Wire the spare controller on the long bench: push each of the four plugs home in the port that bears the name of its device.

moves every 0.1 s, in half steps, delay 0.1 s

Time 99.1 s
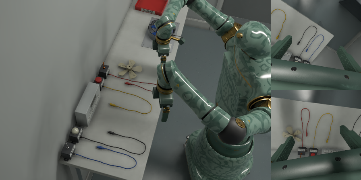C552 R539773506501600501508501400110e570724572 L536759428501600500509500400110e588722381

hold
B501500495
L502498501 B503500482
B505499465
R500500503 B507498449
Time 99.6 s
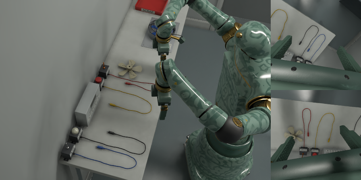C552 R539772510500600501505501400110e571724573 L533758431501600501505501400110e586722382

L500500503 B509498438
B510498432
B510498433
B509498438
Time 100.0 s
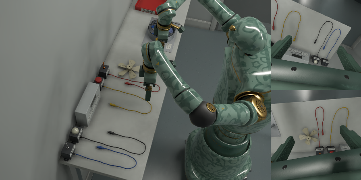C552 R542773532501600501487501401110e584724587 L522759456501600500487500401110e566722397

B508498448
B505499463
B503499481
hold
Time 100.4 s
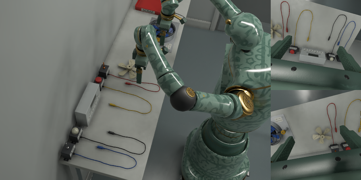C552 R547773548501600500473500404110e597724598 L516759476501600500474500403110e550722413

hold
hold
hold
L496510502500500503497
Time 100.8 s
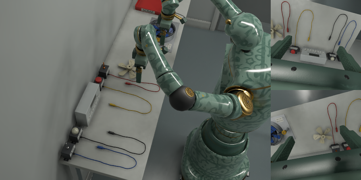C552 R547773548501600501473501404110e598724599 L516759476501600500474500404110e550722414

L491528505502500507487
L478554511504502511500
L467576514506502515489
L462592518507504519500
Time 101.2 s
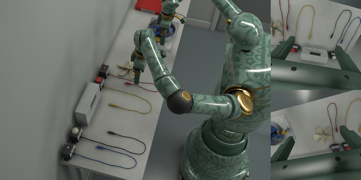C552 R547773548501600501473501404110e598724599 L513767477495600502473500404087e548726413

L461598519508504522488
L458600520506502524500
L456602521506502524489
L458602522508504525500
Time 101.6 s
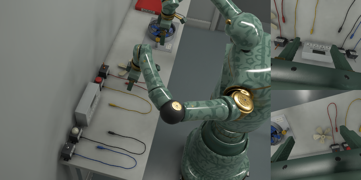C552 R547773548501600501473501404110e598724599 L504788481480598506471500404064e543740411

L459600521509504523488
L458600520509504523500
L458600520506504524489
L458602522506504524500
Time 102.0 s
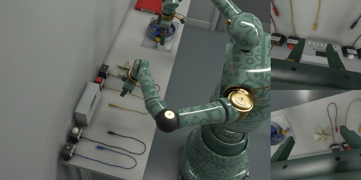C552 R547773548501600501473501404110e598724599 L495809486465593513468501405041e540755411

L459600521509502523490
L459594518508502522500
L466584516506502521497
L476564514504502517500
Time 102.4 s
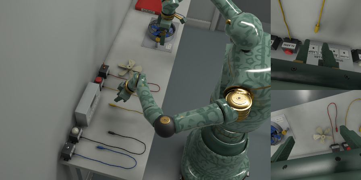C552 R547773548501600501473501404110e598724599 L487830490452586518466500406027e540770413

L484538507504502511500
L492518504
hold
hold
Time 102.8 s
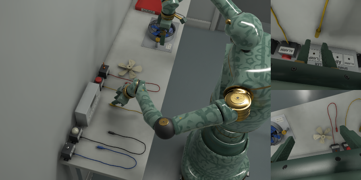C552 R547773548501600501473501404110e598724599 L484838492446582520465500406027e541777415

hold
hold
hold
L501496498
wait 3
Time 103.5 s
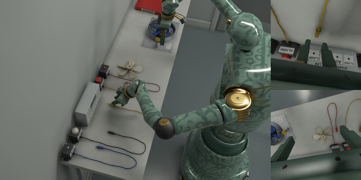C552 R547773548501600501473501404110e598724599 L484837491446582520465500406027e541777415

L499504502
L496512502
L493524502500498500500
L490532502500496500500
L490536502
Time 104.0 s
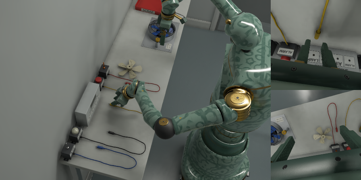C552 R547773548501600501473501404110e598724599 L483840492446582520466500406027e541778416

L493532502
L497522500
L500516500
L500508500
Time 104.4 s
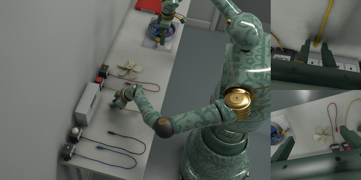C552 R547773548501600501473501404110e598724599 L481847492446582519467500406027e541782419

L500504500
hold
L500504500
L500504500498500499473
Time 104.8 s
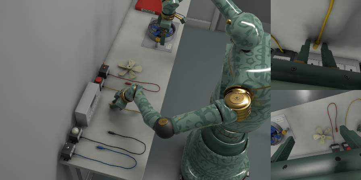C552 R547772548501600501473501404110e598724599 L481848492446582519467500406027e542783419

hold
hold
hold
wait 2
L498494493
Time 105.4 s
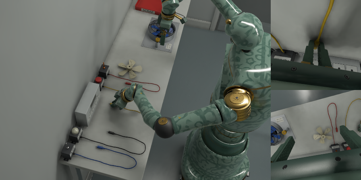C552 R547773548501600501473501404110e598724599 L481848493446582519467500406012e541782419

L496482489
L489462478500498500500
L482454459e498468467
L473466436500496500500
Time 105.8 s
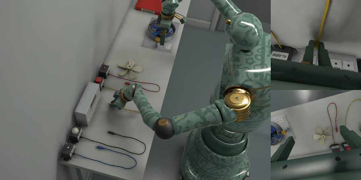C552 R547773548501600501473501404110e598724599 L480843489446582519467500405012e541781417

L464482418500494500500
L460492410500492500500
L461494413500492500500
L462496427500494500500
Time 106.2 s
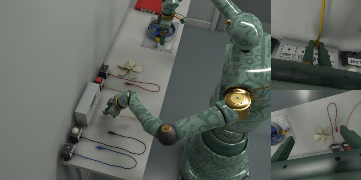C552 R547773548501600501473501404110e598724599 L472839472446582516472500404012e543777407

L464498447500496500500
L467500470
L476500491
L488500498
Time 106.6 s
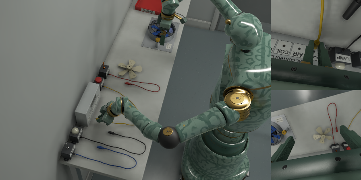C552 R547773548501600501473501404110e598724599 L464839463445582515474500403012e544776404

hold
hold
L502498501
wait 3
L502500501
hold
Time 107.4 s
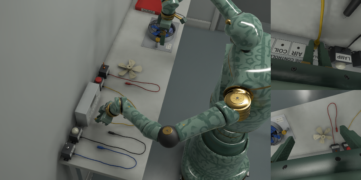C552 R547773548501600501473501404110e598724599 L463839463445582515474500403012e544776405

hold
L500498500
hold
L497498500
L489498501
L483496502
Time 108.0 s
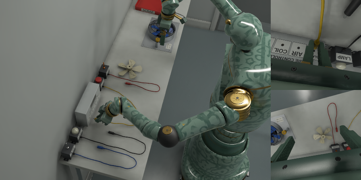C552 R547773548501600501473501404110e598724599 L463839463445582515474500403012e544777405

L481496505
L483498504
L486498504
L489498501
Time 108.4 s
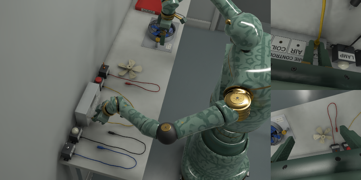C552 R547773548501600501473501404110e598724599 L459839464445582515474500403012e543777409

L489498504e496494515
L486498504
L485498503
L483498504
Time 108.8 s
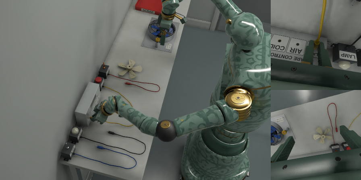C552 R547772548501600501473501404110e598724599 L457839464446583515474500403012e542776412

L482498503
L487498503
L487498503
hold
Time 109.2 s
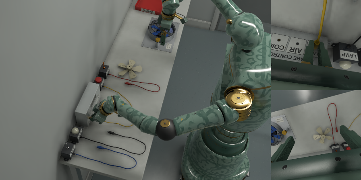C552 R547772548501600501473501404110e598724599 L456839465446583515474500404011e541776413

hold
L492498501
L496498502
L500498500
L506498499
hold
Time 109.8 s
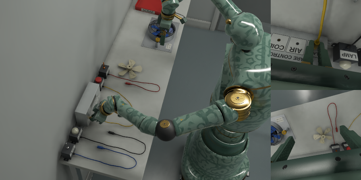C552 R547773548501600501473501404110e598724599 L456839465446583515474500403011e541776412

hold
hold
L502498501
L496498502500500500516
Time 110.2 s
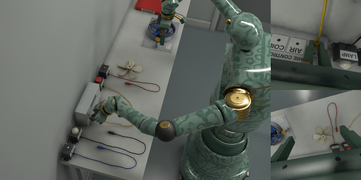C552 R547773548501600501473501404110e598724599 L456839465445582515474500403011e542776412

hold
hold
hold
hold
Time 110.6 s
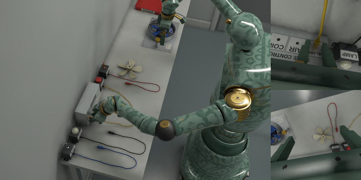C552 R547773548501600501473501404110e598724599 L456839465445582515474500403027e542777413

hold
hold
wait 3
L507488498
L516478493
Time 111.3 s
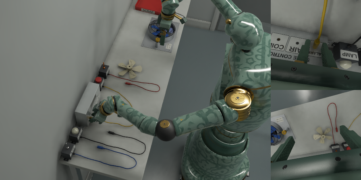C552 R547773548501600501473501404110e598724599 L456839465445582515474500403027e542777413

L538466482
L558466470500502500500
L574488458500506500500
L580512447500508500500
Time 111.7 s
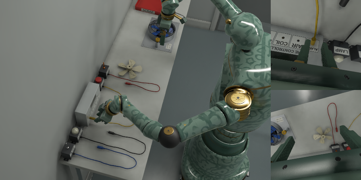C552 R547773548501600500473501404110e598724599 L465833460445582515473500404027e544773403

L580526444500506500500e548498420
L572526451501506498500e545496433
L553520464e534498453
L535514477500504500500
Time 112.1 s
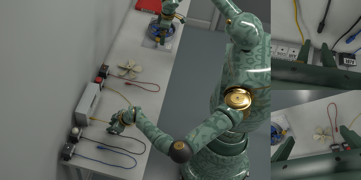C552 R547773548501600501473501404110e598724599 L480837450446582518469500405027e554773387

L516506490
hold
hold
hold
L497508500500498500496
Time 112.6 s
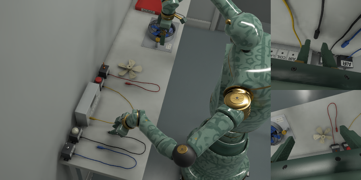C552 R547773548501600501473501404110e598724599 L483839448446582519467500405027e557773383

L495518503500498500492
L492530504498496499500
L491536505
L492532504500498500500
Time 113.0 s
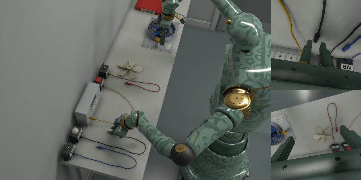C552 R547773548501600501473501404110e598724599 L482843448446582517469500405019e556775385

L497524503
L500514500
hold
hold
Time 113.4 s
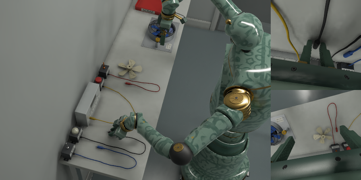C552 R547772548501600501473501404110e598724599 L481848449445582517470500405020e555777387

hold
L501504498498500499481
hold
hold
hold
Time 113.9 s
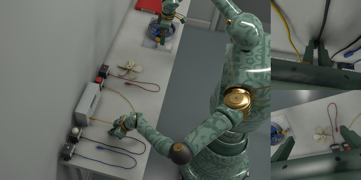C552 R547773548501600501473501404110e598724599 L481848449446582517470500405012e555777387

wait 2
L498492499
L499474502
L500444510
L502424523
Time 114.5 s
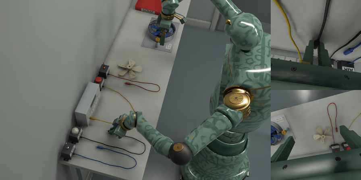C552 R547773548501600501473501404110e598724599 L481844449446582517470500405012e554777387

L499436554500498500500e475476526
L495462587e460488555
L493484606500496500500e453500575
L496494611
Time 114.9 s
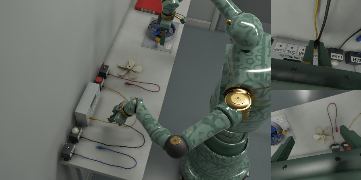C552 R547773548501600501473501404110e598724599 L480833463446582516471500404012e550772392

L497496610502498501500
L496498606502498501500
L490504590
L484510572500498500500
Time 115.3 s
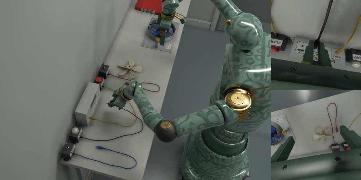C552 R547772548501600501473501404110e598724599 L479833485445582516473500404012e542774410

L474516546
L468520526
L469522513
L474518507
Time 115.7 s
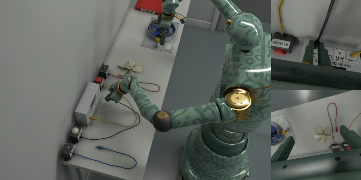C552 R547773548501600501473501404110e598724599 L473837495446583515474500404012e539777423

L486510501
L496502499
hold
hold
L493500499
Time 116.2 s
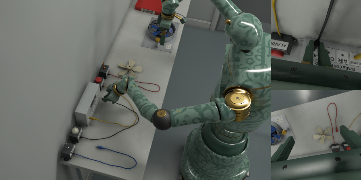C552 R547773548501600501473501404110e598724599 L471839495445582515474500404012e539779427

L486500501
L487498503
L489498501
L490498502
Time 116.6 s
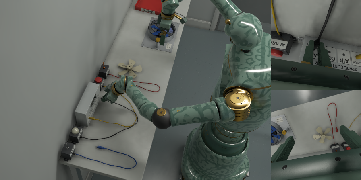C552 R547773548501600501473501404110e598724599 L469839495445582515473500404012e539779428

L490498502
L490498502
L487498503e500492513
L486498504
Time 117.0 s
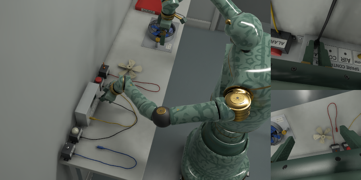C552 R547773548501600501473501404110e598724599 L467839496446583515473500404012e539779430

L485498503
L483498504
L483498504
hold
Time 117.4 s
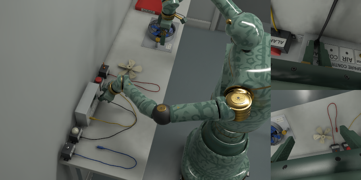C552 R547772548501600501473501404110e598724599 L465839496446583515473500404012e539778433

hold
L492498501
L496498499
L501498498
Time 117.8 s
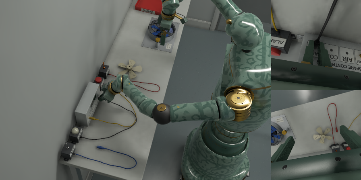C552 R547772548501600501473501404110e598724599 L465839496447583515474500404012e539778433

L506498499
L506498499500500503500
hold
hold
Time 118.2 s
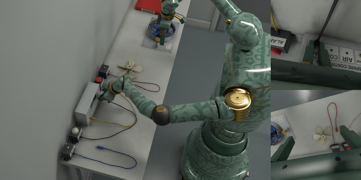C552 R546773548501600501473501404110e598724599 L465839496445582515474500404012e539778432

L500498500
L497498500500500500516
L496498502
hold
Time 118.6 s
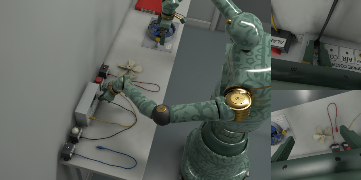C552 R547772548501600501473501404110e598724599 L465839496445582515474500404013e539778432

L500498500
hold
hold
hold
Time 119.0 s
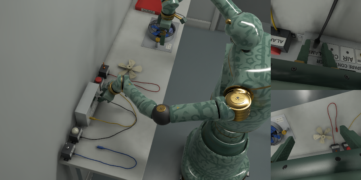C552 R547773548501600501473501404110e598724599 L464839497445582515474500404028e539778433

L507490498
L518478497
L536464504
L554462516500498500500
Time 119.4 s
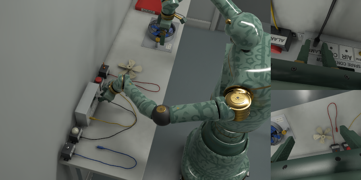C552 R547773548501600501473501404110e598724599 L466837496445582515474500404028e539777431

L566478542
L570500563500496500500e497498532
L572514576e499504551
L571516577500496500500e502508557
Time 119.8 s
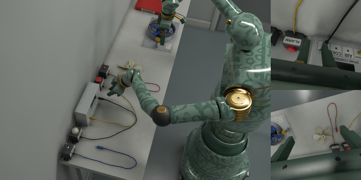C552 R547773548501600501473501404110e598724599 L479833504444582514475500403028e538775431

L574516577
L572516576500496500500
L568514572
L560512563500498500500
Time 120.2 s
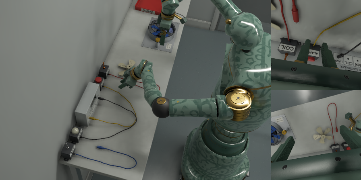C552 R547773548501600501473501404110e598724599 L493836520444582513478500402028e539778443

L542508543500498500500
L527504527
L513500513
L505500504
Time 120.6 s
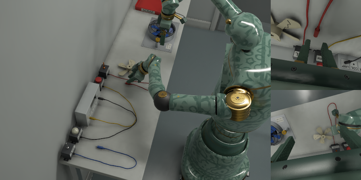C552 R547773548501600501473501404110e598724599 L503838530444582512479500402028e542780452

hold
hold
L498508499
L497518497501498498500
L496530499e503508505
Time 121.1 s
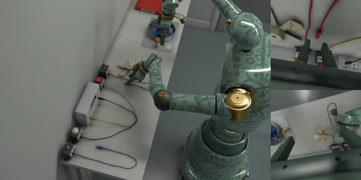C552 R547773548501600501473501404110e598724599 L503839531444582512479500402028e542780453

L494536498
L496532499
L497522500
L498512499
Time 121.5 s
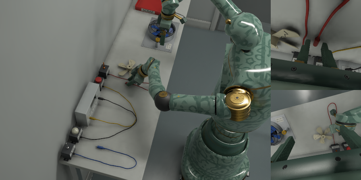C552 R547773548501600501473501404110e598724599 L502846530444582512480501402028e543783454

L500506497
L501502498
L501502498498500499500
hold
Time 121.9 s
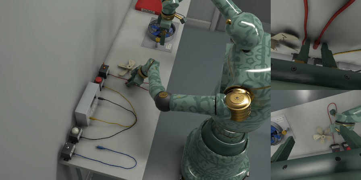C552 R547773548501600501473501404110e598724599 L502847530444582512480500402027e544784454

L501502498500500500473
hold
hold
hold
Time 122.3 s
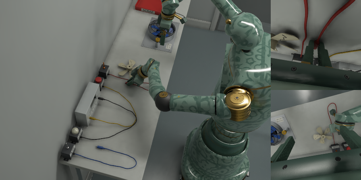C552 R547773548501600501473501404110e598724599 L502847530444582512480500402012e544784454

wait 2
L498490496
L498474493
L495446488
L489428478
L474438453
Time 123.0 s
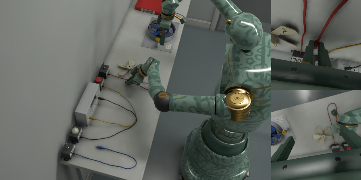C552 R547773548501600501473501404110e598724599 L501842529444582512480500402012e542782452

L462460427500502500500e481472429
L454482412500504500500e487480416
L450492407500504500500
L451498405500504500500
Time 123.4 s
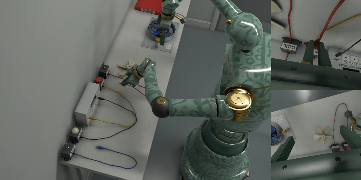C552 R547773548501600501473501404110e598724599 L494833516444582513479500402012e539776438

L451500405
L450500407500504500500
L450500409
L455504423499502502500
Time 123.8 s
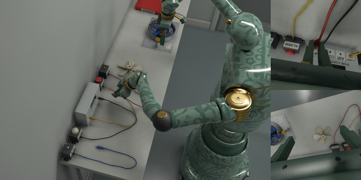C552 R547773548501600501473501404110e598724599 L483833496445582514476501403012e539775421

L456508443499502502500e506496471
L459516471
L461522491
L469524503
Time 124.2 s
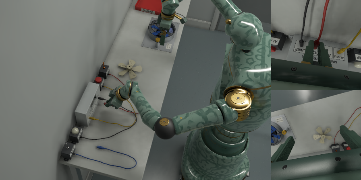C552 R547773548501600501473501404110e598724599 L473835484445582515474500403012e541775414

L478518505500500500500
L489508504
hold
hold
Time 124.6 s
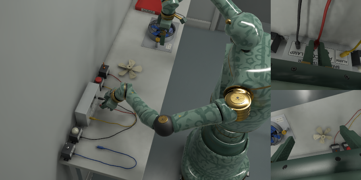C552 R547773548501600501473501404110e598724599 L468839484445582515474500403012e540777419

hold
L493498502
L486498504
L486498507
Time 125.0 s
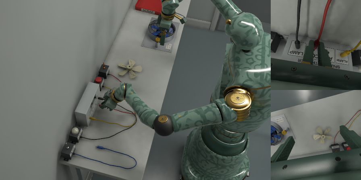C552 R547773548501600501473501404110e598724599 L467839484445582515474500403012e540777419

L491498505
L490498502
L490498502
L490500502
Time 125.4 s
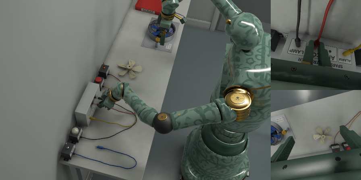C552 R547773548501600501473501404110e598724599 L465839485445582515474500403012e540778422

L487498503
L483498504
L482498506
L482498506
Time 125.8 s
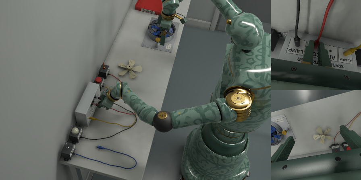C552 R547772548501600501473501404110e598724599 L464839485446583514474500403012e540778424

L479498506
hold
hold
L492498504
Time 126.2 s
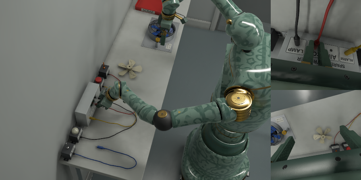C552 R547772548501600501473501404110e598724599 L462839486446583514474500403012e539778426

L496498502
L502498501
L504498501
L506498502
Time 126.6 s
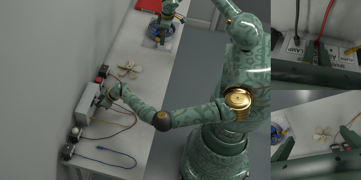C552 R547773548501600501473501404110e598724599 L462839486445582514474500403012e539778424

hold
hold
L500498503
L496498505501502498516
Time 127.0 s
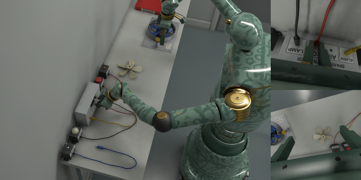C552 R547773548501600501473501404110e598724599 L462839486444582514474500403012e539778424

hold
L497500500500500500500
hold
L501498498
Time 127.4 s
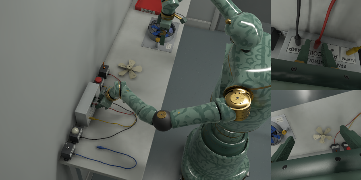C552 R547773548501600501473501404110e598724599 L462839486445582515474500403028e539778425

hold
hold
L507490498
L514478493
L525464479
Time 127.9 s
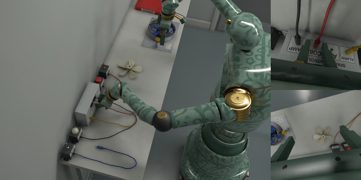C552 R547773548501600501473501404110e598724599 L463838486445582515474500403028e539778424

L532460462e506472440
L527476434500498500500
L516498409
L509512398500496500500
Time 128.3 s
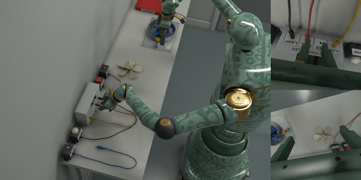C552 R547773548501600500473501404110e598724599 L468832476444582515475500403028e541773413

L508514397
L508514397500498500500
L508514397498498499500
L508514397500496500500
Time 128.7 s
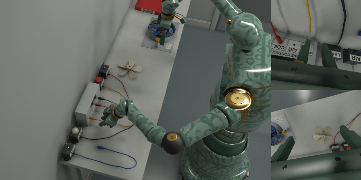C552 R547773548501600500473501404110e598724599 L469835454444582514477500403028e548774397

L508514400e536490444
L507512407500498500500
L505508419500498500500
L505508441
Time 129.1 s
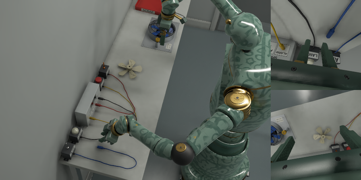C552 R547773548501600501473501404110e598724599 L470838434444582513478500402028e555773384

L502504463500498500500
L503502484
L501500496
hold
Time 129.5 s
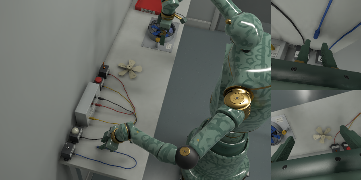C552 R547773548501600501473501404110e598724599 L471839427444582512479500402028e559772380

hold
L499506502
L496516502498502499500
L495528503
L492534504500502500500
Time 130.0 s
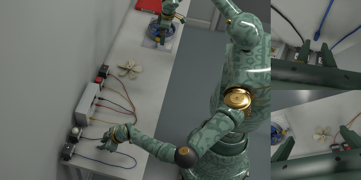C552 R547773548501600501473501404110e598724599 L470841427444582512479500402028e558773381

L495532503
L497524500
L500512500
hold
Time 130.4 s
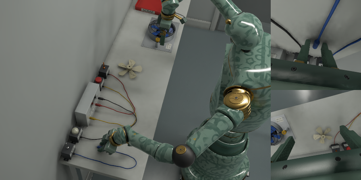C552 R547773548501600501473501404110e598724599 L469848428444582513478500402027e557776384

L500502500
hold
L500504500501500498473
hold
L500502500498500499500
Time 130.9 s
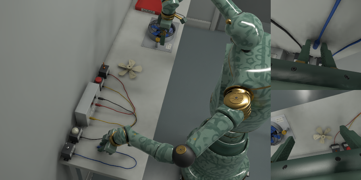C552 R547773548501600501473501404110e598724599 L469848428444582513478501402012e557776384

hold
hold
hold
L502492501
L502476504
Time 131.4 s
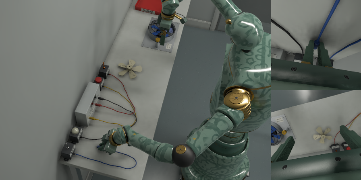C552 R547773548501600501473501404110e598724599 L469848428445582513478500402011e556776384

L500448510
L502428520
L504438548500502500500
L504458576e475486526
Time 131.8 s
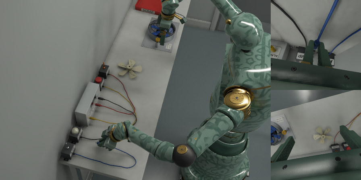C552 R547772548501600501473501404110e598724599 L469838430445582513478500402011e557773383

L503480599500502500500e463492545
L506492606500504500500
L506498606
L505498603502504501500
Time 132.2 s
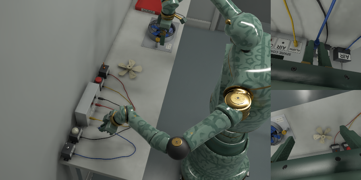C552 R547773548501600501473501404110e598724599 L470833449445582514476500403011e550772391

L502502595
L499506582500502500500
L488514555
L480522533
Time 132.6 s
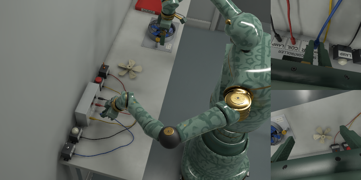C552 R547773548501600501473501404110e598724599 L470834469445582515474500403011e544774404

L477524515
L481520507
L490510502
hold
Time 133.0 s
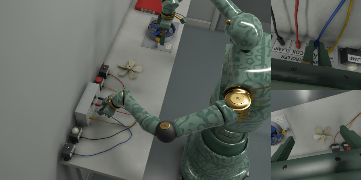C552 R547773548501600501473501404110e598724599 L466839474445582515474500403011e542777411

hold
L493498502
L486498504
L486498504
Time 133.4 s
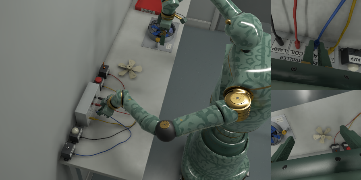C552 R547773548501600501473501404110e598724599 L464839474445582515474500403011e542777412

L487498503
L490498502
L492498504
L490498502
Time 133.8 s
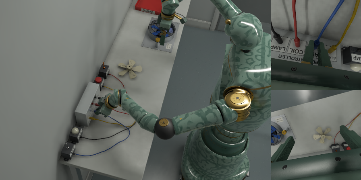C552 R547773548501600501473501404110e598724599 L462839475445582515474500403011e541777415

L487498503
L485498503
L483498504
L481498505
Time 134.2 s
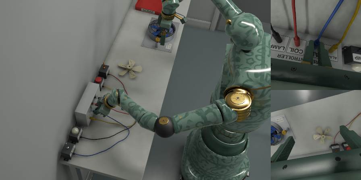C552 R547772548501600501473501404110e598724599 L460839475446583515474500403011e540778417

L483498504
L486498504
hold
L490498502
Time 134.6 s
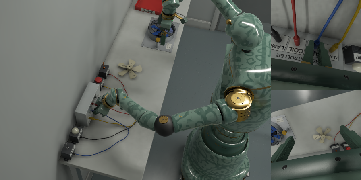C552 R547772548501600501473501404110e598724599 L459839475447583515474500403012e540778419

L496498502
L500498500
L506498499
hold
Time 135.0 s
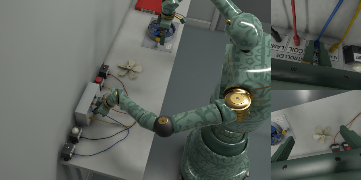C552 R547773548501600501473501404110e598724599 L459839475446583515474500403012e540778418

hold
hold
L502498501e497492503
L497498503500502500516
L496498502
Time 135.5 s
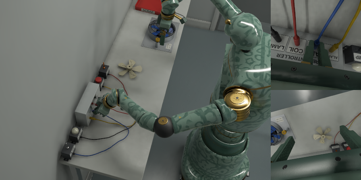C552 R547773548501600501473501404110e598724599 L459839475445582515474500403012e540777417

L497498500500500500500
hold
hold
hold
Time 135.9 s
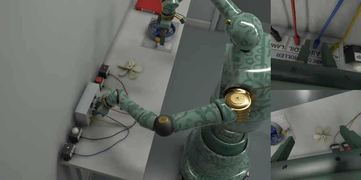C552 R547773548501600501473501404110e598724599 L459839475445582515474500404028e540777418

hold
L508488499
L519472495500500500511
L537450489500500497500
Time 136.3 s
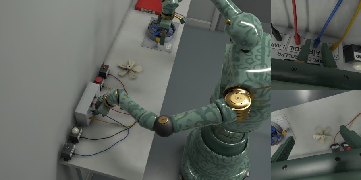C552 R547773548501600501473501404110e598724599 L460838475445582515474500404030e540776417

L555434484498500490533
L573424480496500483500
L583424478494500476532
L584428477493500474500
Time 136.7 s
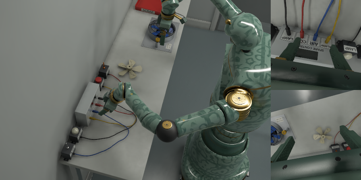C552 R547773548501600501473501404110e598724599 L472824472452587513474500403086e542770408

L576434480492500475511
L557452485494500482500
L537468489496500486500e504470493
L518486494
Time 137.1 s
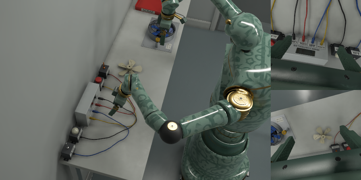C552 R547773548501600501473501404110e598724599 L486812468464593510474500403110e544761401

L507494498
hold
hold
hold
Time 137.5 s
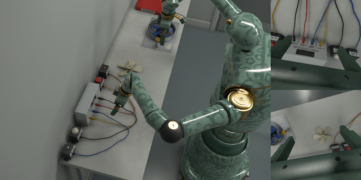C552 R547773548501600501473501404110e598724599 L487811467467594509474500403110e544759401

hold
hold
hold
hold
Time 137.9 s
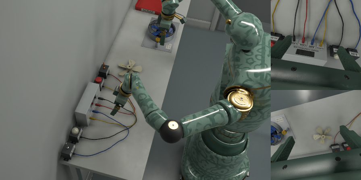C552 R547773548501600501473501404110e598724599 L487811467467594509474500403110e544758401

hold
hold
hold
hold
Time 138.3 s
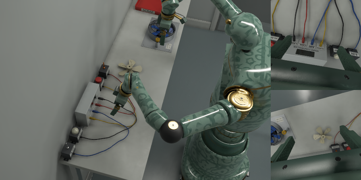C552 R547773548501600501473501404110e598724599 L487811467467594509474500403110e544758401

done
